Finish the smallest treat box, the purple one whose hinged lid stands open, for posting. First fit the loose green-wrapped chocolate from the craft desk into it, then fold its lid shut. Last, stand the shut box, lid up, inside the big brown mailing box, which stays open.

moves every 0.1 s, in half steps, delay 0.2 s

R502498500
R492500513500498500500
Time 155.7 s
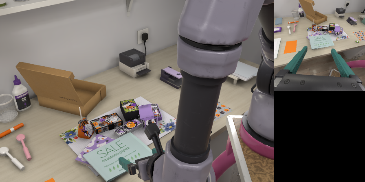C532 R501636380467555577593503538080e536505339

R477504533498494498497
R461508559497490493500
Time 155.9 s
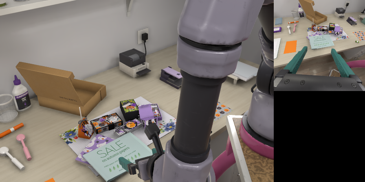C532 R500636381466555576592503538080e536505339

R445512583495486493500
R435514593495482493500
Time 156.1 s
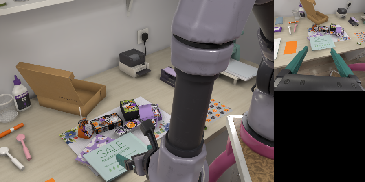C532 R497637385465556575591502540077e535506340

R435514597495482491496
R439514598495482491500
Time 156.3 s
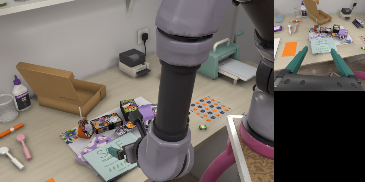C532 R491639395463558572589500545077e531506345

R440516600493480491497
R448518603494476489500
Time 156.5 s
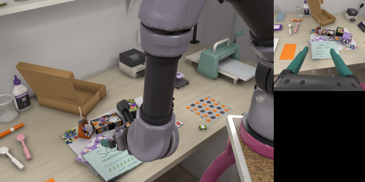C532 R483641406461561569586498551073e526506351

R459520607494474489496
R479518588493478491500
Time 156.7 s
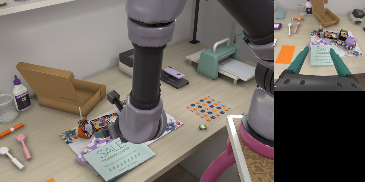C532 R477643417458564564582496558070e521507358

R499512561495484493500
R510508540497486495500
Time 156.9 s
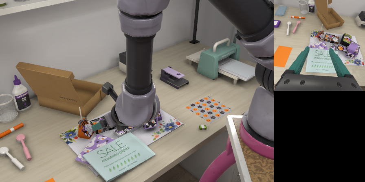C532 R473645429455567559576493565066e516508369

R513506536497488495500
R513508536497488493500e498496566
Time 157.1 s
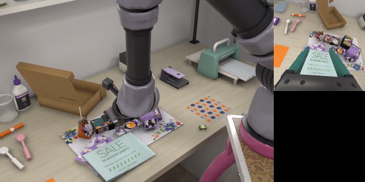C532 R474647435454570554571492570066e513508380

R513510534497488493496e506492606
R516508531497490495500e519488640
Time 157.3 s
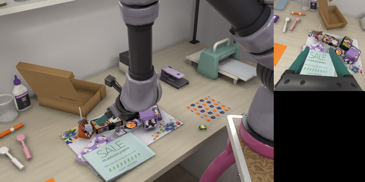C532 R475648438453571552568492572066e513508383

R518506527497492495500e532492651
R519506523497492495500e542500650
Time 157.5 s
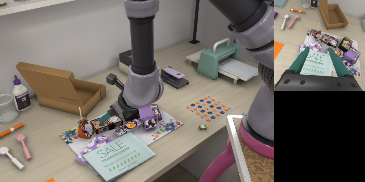C532 R476649442453573550565491575066e514507394

R517506521496490497500e550508649
R517506521496490497500e559516647
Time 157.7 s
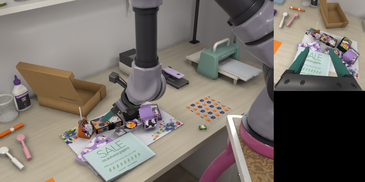C532 R478650445453574548563490577062e517506410

R519504523497490495500e567524642
R519504523497490495500e571530630
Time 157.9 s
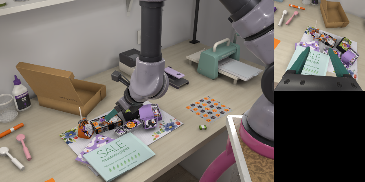C532 R480651447452575545560490580062e522507426

R520506525497490495497e580538627
R524508530497488495500e595548630
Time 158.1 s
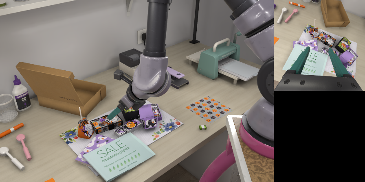C532 R482652450452577543557490582062e529509441

R529510537497486495500e604548615
R530510539495486495500e596536586
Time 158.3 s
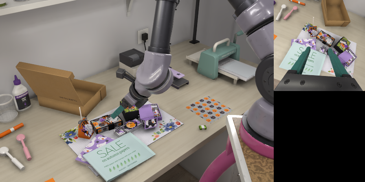C532 R484653453453578540554490584059e537513455

R531510537495486493496e582522557
R547516550495480491500e594512547
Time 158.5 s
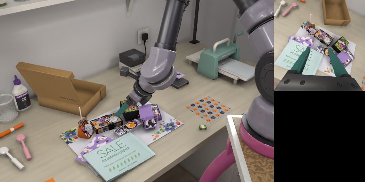C532 R487654458452580536549490587059e549518467

R571522565494474487497e620514547
R593524565492472487500e645520546
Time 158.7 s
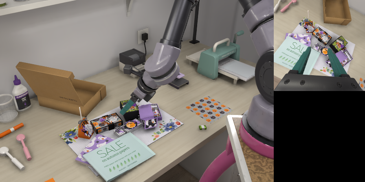C532 R490656462453582532543490590055e558521474

R606522549492474487500e650522535
R616520534492476489500e645520520
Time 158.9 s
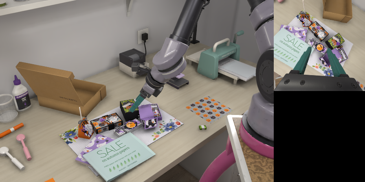C532 R499659470454585525533490594052e570522479

R618518522494478489496e635514504
R619516516496480489500e623508492
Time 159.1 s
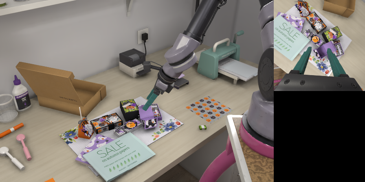C532 R511661475456588518524492597052e586525483

R505498497500500500500
R506496501
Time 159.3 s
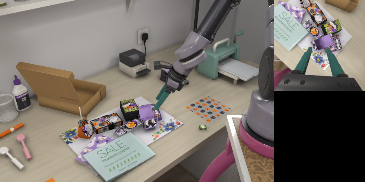C532 R518662476457589515518492598048e599526483

hold
R504498499
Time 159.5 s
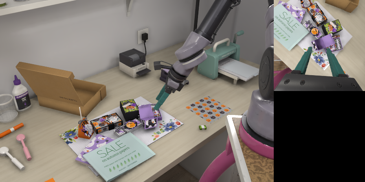C532 R518662476457589515517492598048e599526483

hold
R502496498500500500500
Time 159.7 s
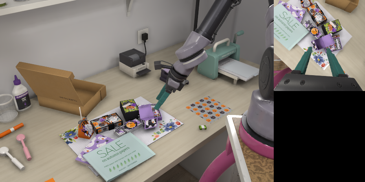C532 R519662476457589515517492598048e599526483

Re494494497
Re488492496
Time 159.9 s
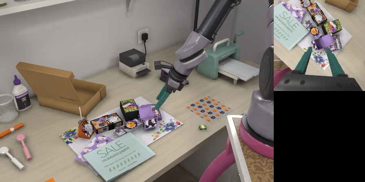C532 R519662476457589515517492598048e599526483

Re486492496
R500498498
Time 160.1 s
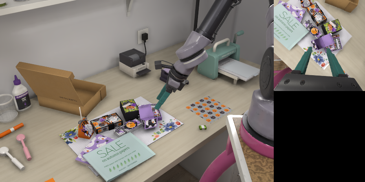C532 R519662477457589515517492598048e598525483

R502498498
hold
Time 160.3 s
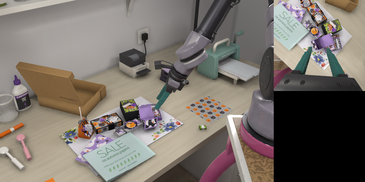C532 R519662477457589515517492598048e598524483

hold
hold
R502500498498502500500
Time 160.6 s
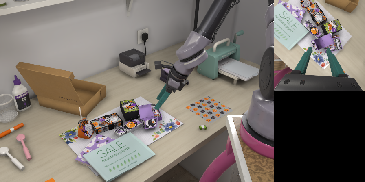C532 R519662477457589515517492598048e597524483

R509506495494510497500
R518516491489522494500e482500501
R528526488481534491500e469500501
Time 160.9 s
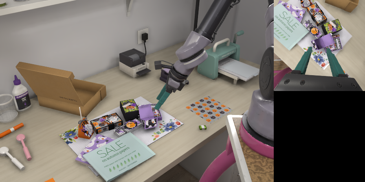C532 R519662477458589514518493598048e597524483

R537534485476546486500e458498500
R547540485472560482500e448498498
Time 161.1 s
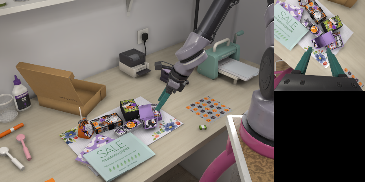C532 R521664476461591514526496597048e596524483

R553542482473572480500e440498497
R559540483475582478500e432498492
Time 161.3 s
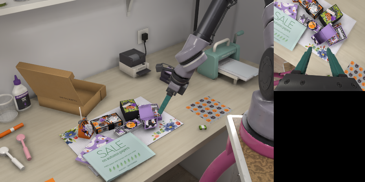C532 R524668474467594511542504591048e592524483

R565536484478592474500e425496489
R567530486482600473500e420494484
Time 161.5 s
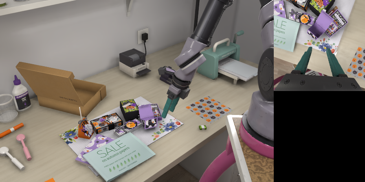C532 R530673473477597509565509576048e586524483

R566524490490604474500e418494479
R564518494496608473500e417496475
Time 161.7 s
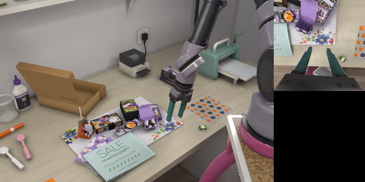C532 R537677471489599506588507548048e578524482

R559510499504608474500e419496471
R550502504510604477500e424494468
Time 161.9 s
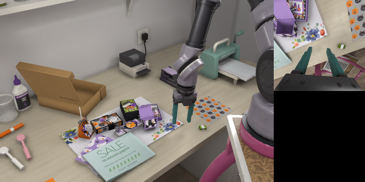C532 R544681470500600503600500510048e570524480

R545496507515600480500e428496467
R537494510519594483500e436498468
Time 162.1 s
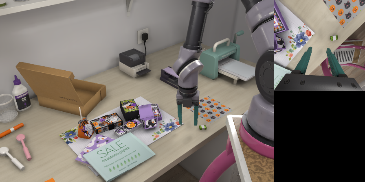C532 R551682470511599502595490469048e562524477

R528492512521584485500e444498471
R522490514520572489500e454498473
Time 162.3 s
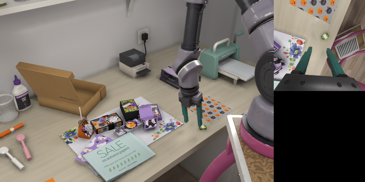C532 R557682471520598501569487428048e551523472

R517490511520560491500e463498476
R511490510517546495500e472498482
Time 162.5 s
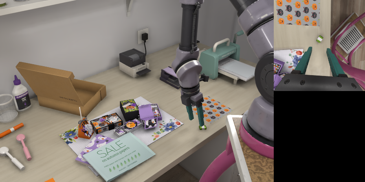C532 R559681473525597502543490410048e546522469

R507492507513532496500e482500487
R506494503507518497500e491500495
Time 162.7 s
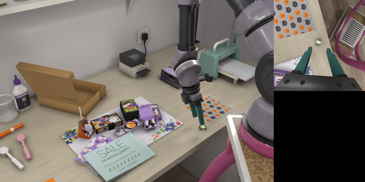C532 R561680474528596502527495404048e544522468

hold
hold
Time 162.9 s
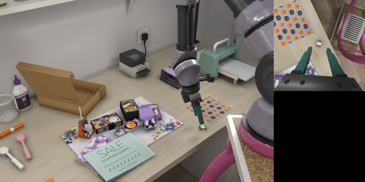C532 R561680475530595503514499401048e542522466

R500498498
hold
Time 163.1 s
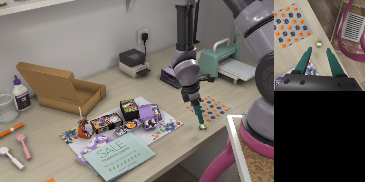C532 R562680475530595503511500401048e542522466

hold
R503496496
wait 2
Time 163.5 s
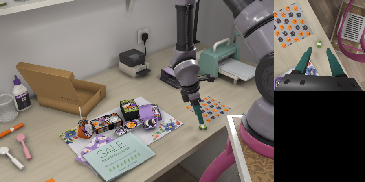C532 R561680475530595503511500401048e542522466

R502502498
R512524502500504500500
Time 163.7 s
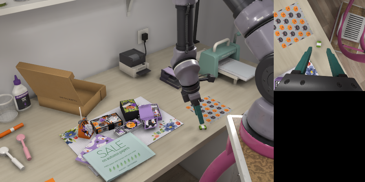C532 R562679475530595503511500401048e541522466

R520548503500506500492
R522554501
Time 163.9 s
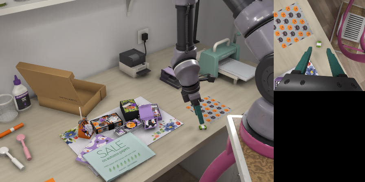C532 R562680475530595503511500401048e541522466

R518546501
R510524502
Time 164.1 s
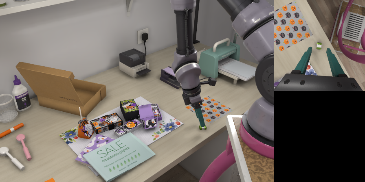C532 R564685476531595502509500400048e537528468

hold
hold
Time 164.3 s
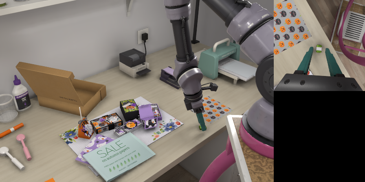C532 R566691476531595502509499400040e530534467

R500498498502500500477
hold
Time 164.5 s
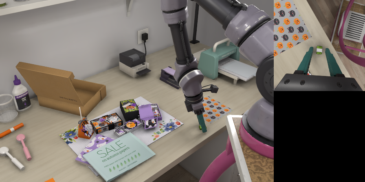C532 R566692476531595502508500400040e528536466

hold
R502498498
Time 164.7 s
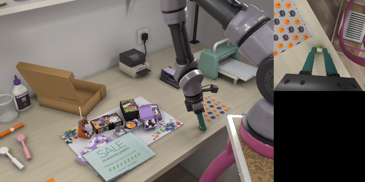C532 R566692476530595503508500400019e526537464

hold
hold
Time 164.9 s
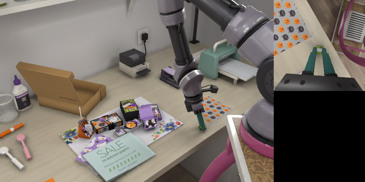C532 R566692476530595503508500400018e525537464

hold
R494474499495482505500
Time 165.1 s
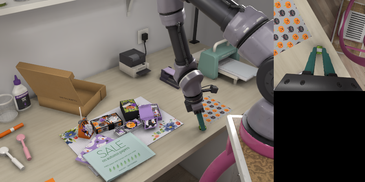C532 R566692476530595503508500400018e524537463

R482452499491462509500e550440504
R476444500491454509500e583426515
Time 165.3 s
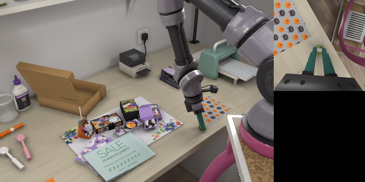C532 R566692476531595503508500400018e524537463

R471448502489452508500e596430521
R465450503488452510500e596440519
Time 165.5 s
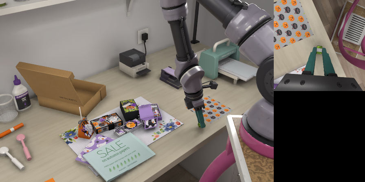C532 R564687476527596503522497403018e529530463

R462454500488454510500e593450516
R455458501488452510500e585462515
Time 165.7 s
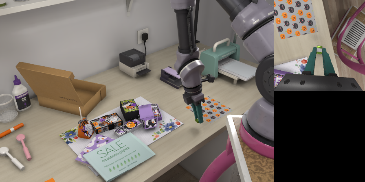C532 R561681477523597504540494408018e539523465

R451466501488452510500e575476515
R445472502488452510500e566488518
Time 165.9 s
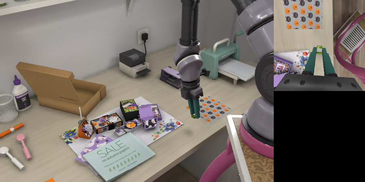C532 R556676477519598504555493417018e549517466

R443478503490452511500e556498521
R441486501490452511500
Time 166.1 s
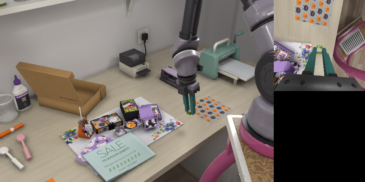C532 R551672477515599503570491429018e557514468

R441490501488452510500
R439492501488452510500
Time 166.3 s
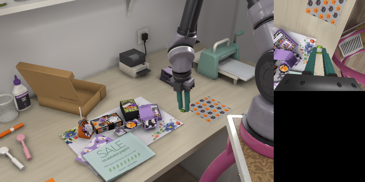C532 R544670478511599501582492443018e563513470

R439492501488454510500
R439492501488452510500
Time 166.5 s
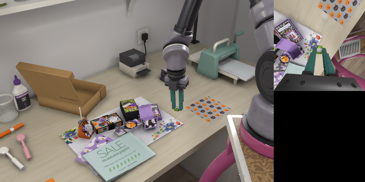C532 R537669478507600498591493460018e568515473

R441494501490452511500
R441494501490452511500
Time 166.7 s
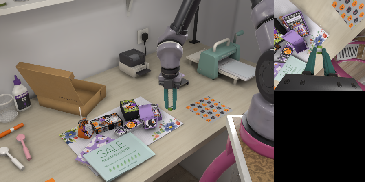C532 R530668478504600495597495477018e571518476

R441492501488454510500
R445492500489456508500
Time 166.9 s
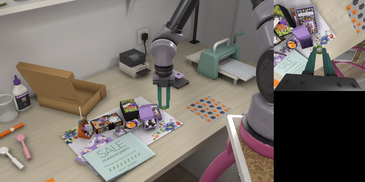C532 R524668479502600492600498495018e573521479

R454494499493462509500
R474496498495478505500
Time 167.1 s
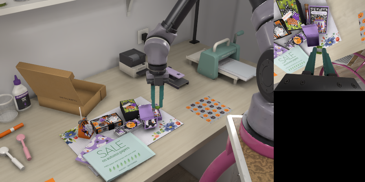C532 R517667479500599487599501513018e575526482

hold
R500498498
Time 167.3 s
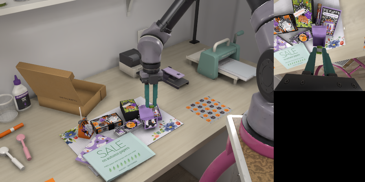C532 R512667479499599484596505528018e575529484

R500496498500500502500
hold
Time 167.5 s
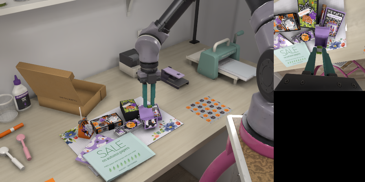C532 R511667479499599483595506531018e575531485

R502498498
hold
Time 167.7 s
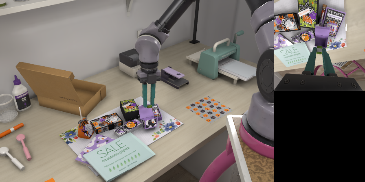C532 R510667479499599483595506531018e575531485

Re480486487
Re458470473
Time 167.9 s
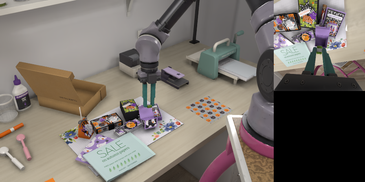C532 R510667479499599483595507531018e575531485

Re451466466
Re451470466
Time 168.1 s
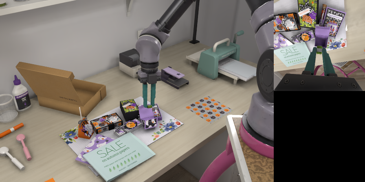C532 R511667479499599483595507531018e573529484

Re453474466
Re454478469
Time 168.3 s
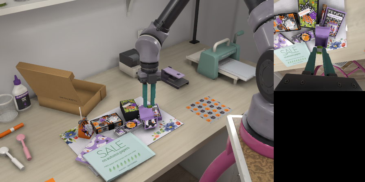C532 R511667479499599483595507531018e568525480

Re460482472
hold
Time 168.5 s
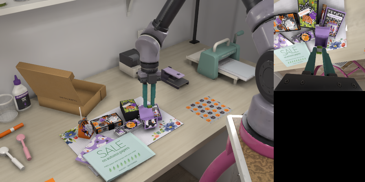C532 R511667479499599483595507531018e563522477

hold
hold
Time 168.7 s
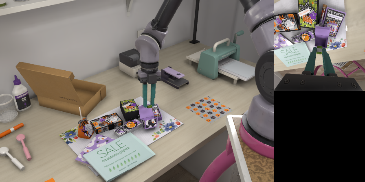C532 R511667479499599483595507531018e558520474

hold
R501526504502500500500
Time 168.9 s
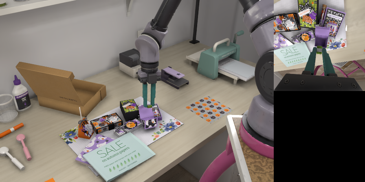C532 R511667479499599483595507531018e558520473

R500554510502500502500
R501562504
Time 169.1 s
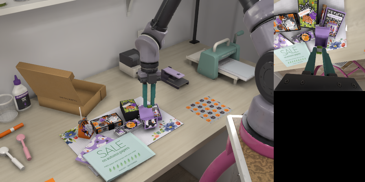C532 R510667480499599483595507531018e558520473

R505558495
R502546488
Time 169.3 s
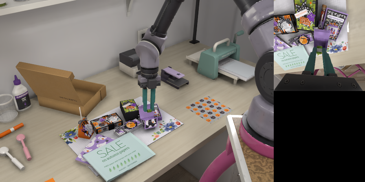C532 R511675481498599483595507531018e556525476

R504536488
R502530488
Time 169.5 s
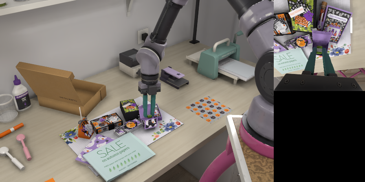C532 R511681480498599483595507531018e553530478

R502526488500502502503
R503514492
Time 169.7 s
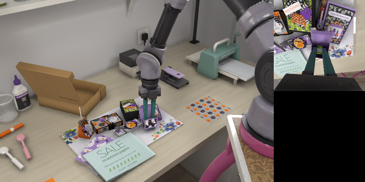C532 R511685479498599483595507531018e551533479

R503504496
hold
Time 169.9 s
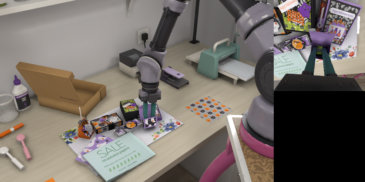C532 R511688478497598483595508530019e550535480

hold
hold
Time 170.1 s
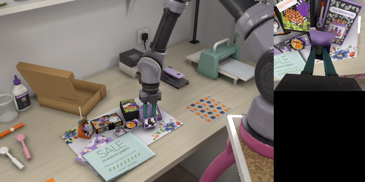C532 R511688478497599483595508530021e550536480

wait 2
R501476506
R500452512502500500500
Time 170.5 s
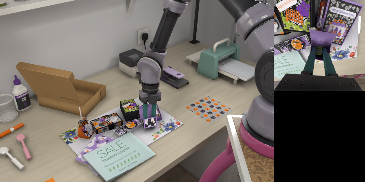C532 R511688478497599483595508530021e550536480

R501438518507498497500
R501434518511498494500
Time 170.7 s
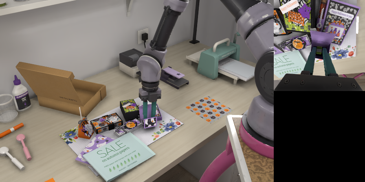C532 R511685479497599483595508530021e551535480

R499436518513498494500
R502444516511500494500
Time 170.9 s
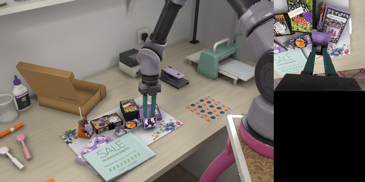C532 R511678481498599486595506531021e552529477

R501466508507500495500
hold
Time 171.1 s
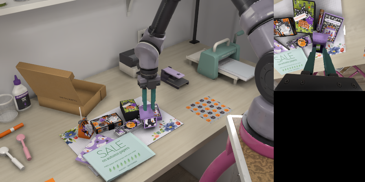C532 R511672483501600491595502531021e551523472

R502498498
hold
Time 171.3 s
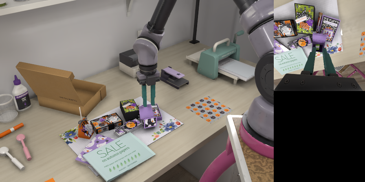C532 R511669484502600493595500531021e550519469

R499498504500500502490
R492500529499500504500
R485504556499500506479e516526527
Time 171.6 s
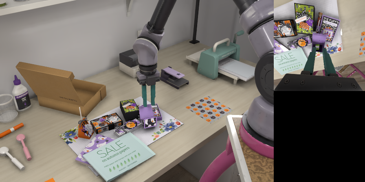C532 R511669484502600493595500531021e550519469

R479514572499502508500e519538537
R478524565500502510500
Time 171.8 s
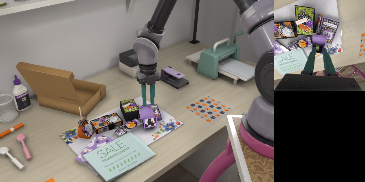C532 R509670489501600493595502531021e552522473

R486538538501502508500
R493544505499500506500
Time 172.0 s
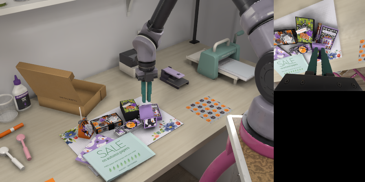C532 R507671495498600492595504531000e553525475

R502526486501500504500
R507500479505500505500
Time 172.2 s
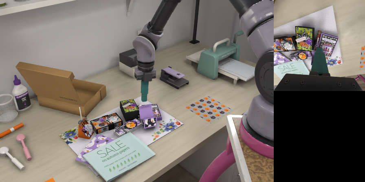C532 R506675500495600492595507530000e554530479

R508482475510500503500
R510478473512502504500
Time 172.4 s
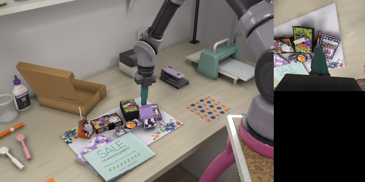C532 R506679499494599492595508530000e554532480

R508474471516502504500
R513474468517502505500
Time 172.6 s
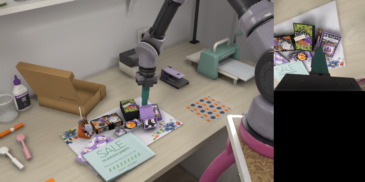C532 R507678496493600495595509531000e553529477

R512478459519502507500
R515482458519502507500
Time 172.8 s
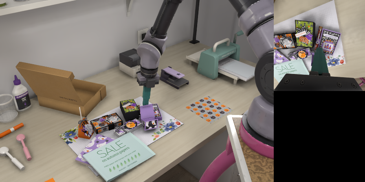C532 R507675493491600501595509530000e549524472

R515488456517502505500
R515496456516502504500
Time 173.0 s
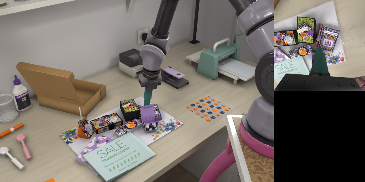C532 R509673489488599508595509530000e543519464

R515506458516500504500
R514516460516500504500
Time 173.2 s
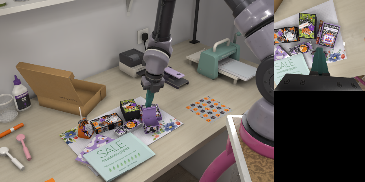C532 R510672484486598514595509530000e534516455

R511526465516502504500
R510530473516502504500
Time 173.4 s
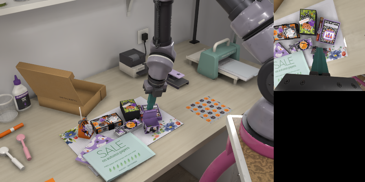C532 R512673480484597520595509530000e525516446

R507528483512502502500
R505522491508500501500
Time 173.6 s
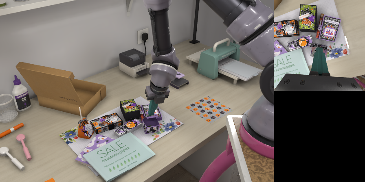C532 R513676476483595525595509530000e517520439

hold
R502500498502500500500
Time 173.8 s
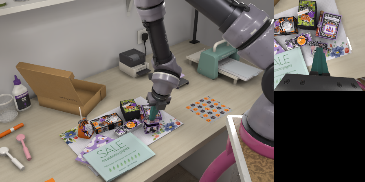C532 R513680474482594530595509530000e508527434

hold
hold
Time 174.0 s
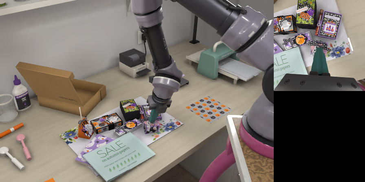C532 R514681474481593531595509531000e508528434

hold
R500498498
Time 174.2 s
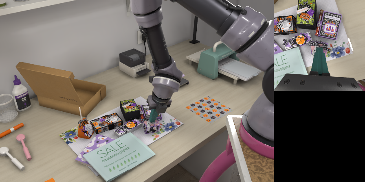C532 R514681474481593532595509530000e508528433

R503490494500500502500
R504474488501500504500
R508470477501500506540e513474492
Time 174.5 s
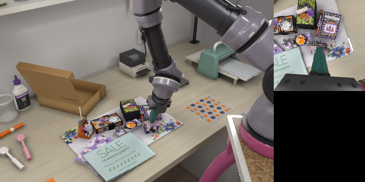C532 R513681474481593532595509530000e508528433

R513482466501500506540e505488493
R515494470501502504540
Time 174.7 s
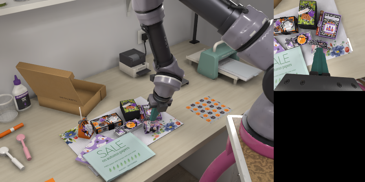C532 R514678472480593532595510531000e509526432

R507498483502500502540
R503498496500500502540
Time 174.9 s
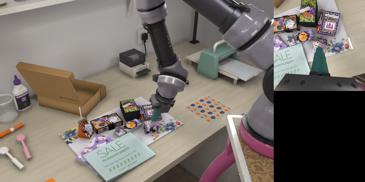C532 R515677469478592532595512530000e509524432

R500498500500500500534
R500498498500500500500
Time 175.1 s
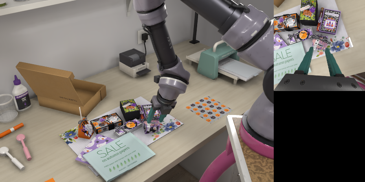C532 R516677468477592533594513530049e509525431

hold
hold
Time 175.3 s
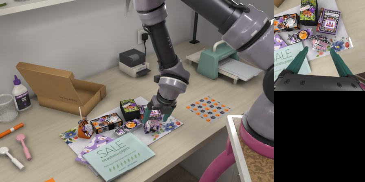C532 R516677468477592533594513530073e509525431

hold
R498522502500502500500
R493546505500504500500
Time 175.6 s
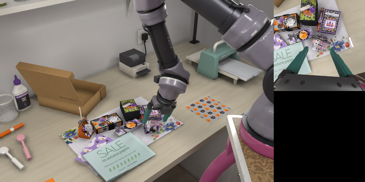C532 R516677468477592532594513530073e509525431

R490552511
R490544513
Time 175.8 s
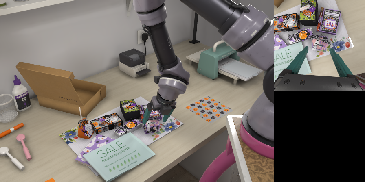C532 R515679468477592532595513530073e508527432

R495526507
hold
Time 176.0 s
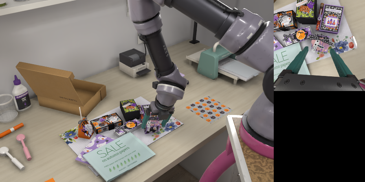C532 R514685469478592533595513529073e504533433

hold
R500496498500500500478
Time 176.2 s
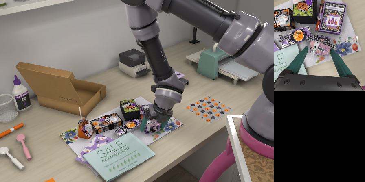C532 R513689470478592533595513528073e503537434

hold
hold
hold
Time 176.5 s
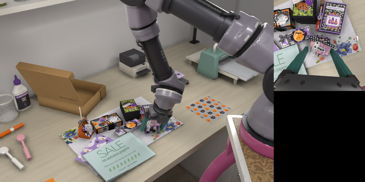C532 R513689470478592533595513528073e503537434

hold
hold
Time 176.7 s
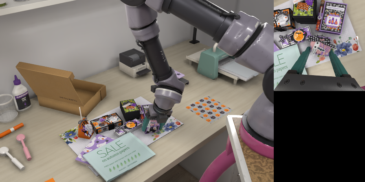C532 R513689470478592532595513528055e503537434

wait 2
R502462498500492500500
R498426500500482500500e543424496
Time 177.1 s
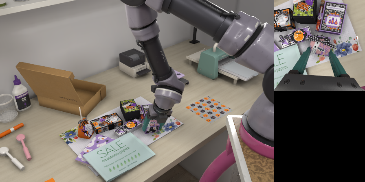C532 R513689470478592532595513528055e503537434

R487410504500468500500e564406504
R472412512500452500500
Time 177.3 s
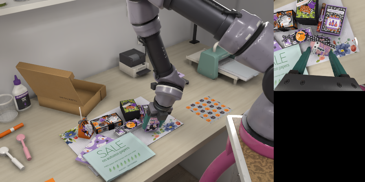C532 R513683471476592532594513533055e504534434

R451432527500446502500
R431456540498446502500
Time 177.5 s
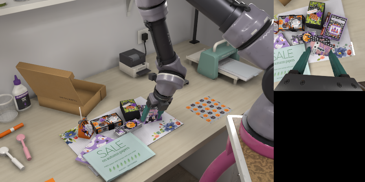C532 R511674471472592528588513546055e511524434

R420476546498446500500
R419490550500446500500
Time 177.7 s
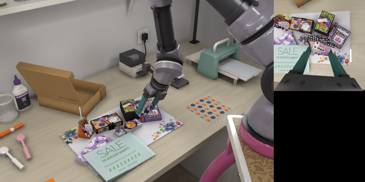C532 R504667475467592521577513563055e519516436

R424496547500450502500
R431496544500454502500e522526554
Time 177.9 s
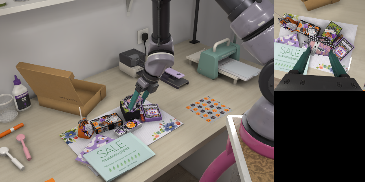C532 R493666482463592512558513580055e528515446

R423496551502466502500e479534517
R410498557
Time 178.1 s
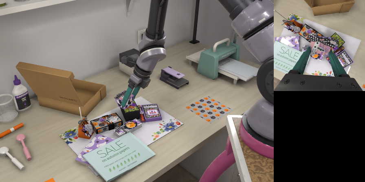C532 R487666486461592507547513587055e530516451

R401496566
R398496569500500500500
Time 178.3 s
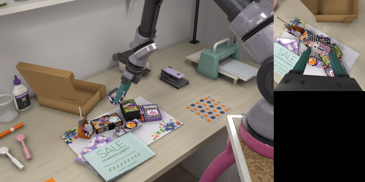C532 R478666492460592503538513592055e528519453

R398496571
R398496571
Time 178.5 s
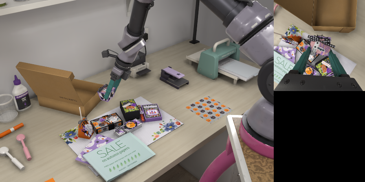C532 R467666500460592503537513592055e522525452

R398500569
R398506569
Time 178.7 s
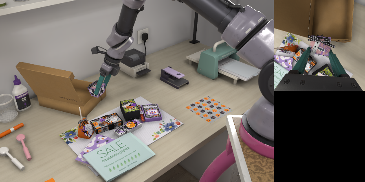C532 R455666509461592502537513592055e515533451

R411510563
R430514550
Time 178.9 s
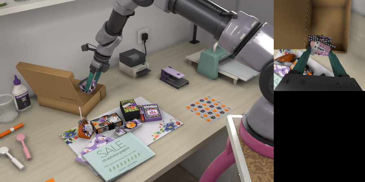C532 R444666517461592502537513592054e510542451

R455510532
hold
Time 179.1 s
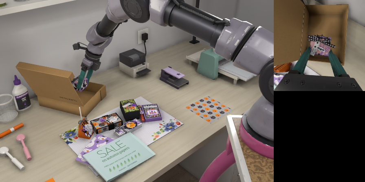C532 R435668523461592502537513592054e507554453

R498494502
hold
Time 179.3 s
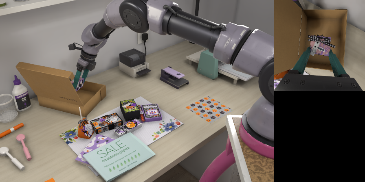C532 R431669526461592503537513592054e506563455

R502498498
R504518499
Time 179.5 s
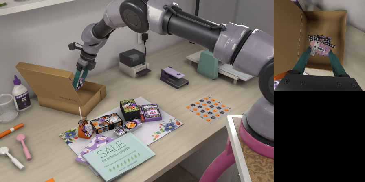C532 R431669526460592503537513592054e506563455

R504548499
R502568498
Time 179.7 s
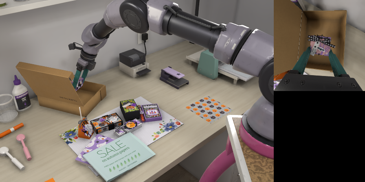C532 R431669526460592503537513592054e506563455

R502568498
R502556498
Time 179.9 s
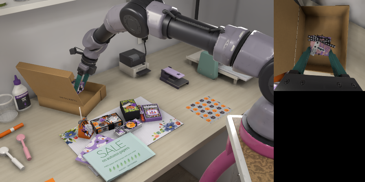C532 R431679526461592503537513592054e506570457

R500538498502500500511
R500520498
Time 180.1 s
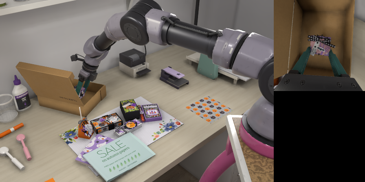C532 R431684526461592503537513592054e506573457

hold
hold
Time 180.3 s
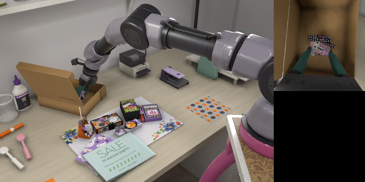C532 R431688526461592503537513592054e506577458

hold
hold
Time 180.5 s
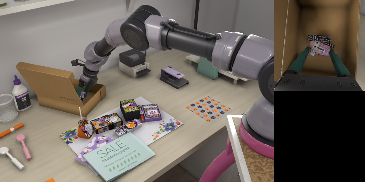C532 R431689526461592503537513592065e506578458

hold
hold
R502494498
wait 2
R504492499
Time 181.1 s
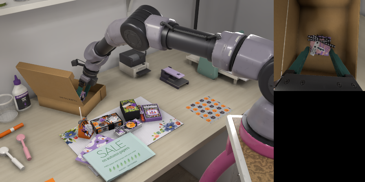C532 R431689526461592503537513592065e506578458

R512472498
R521450497500500500503
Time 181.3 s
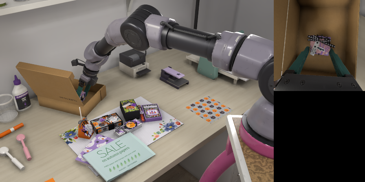C532 R431688526461592503537513592065e506578458

R527434496
R531426495500500500510
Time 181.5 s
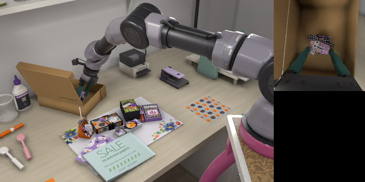C532 R432686526461592503537513592065e506575457

R535420495e519416497
R535418495500500500505
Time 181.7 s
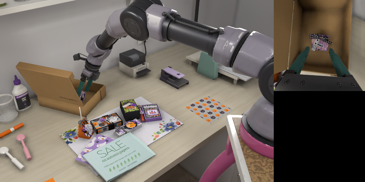C532 R435680526460592503537513592069e506567457

R533428497
R525444496
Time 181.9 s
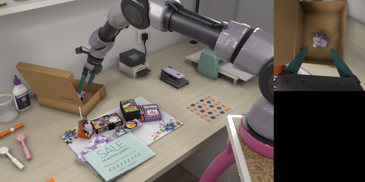C532 R438671526460592504537513592075e508558456

R514468498
hold
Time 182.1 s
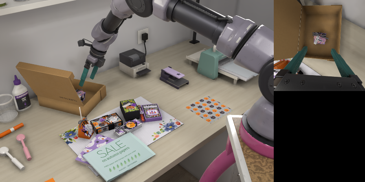C532 R442662525460592504537513592080e511547454

hold
hold
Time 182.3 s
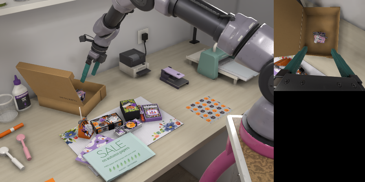C532 R443660525460592504537513592080e511546454

hold
hold
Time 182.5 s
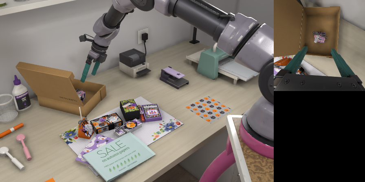C532 R443660525460592503538513592080e511546454

hold
hold
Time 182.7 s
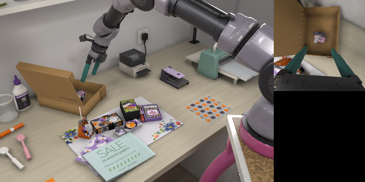C532 R443660525460592503538513592080e511546454

hold
hold
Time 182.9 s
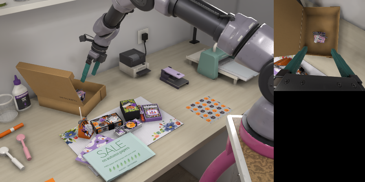C532 R443660525460592503538513592080e511546454

hold
hold
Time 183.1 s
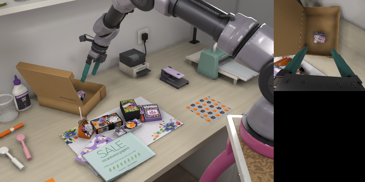C532 R443660525460592503538513592080e511546454

done
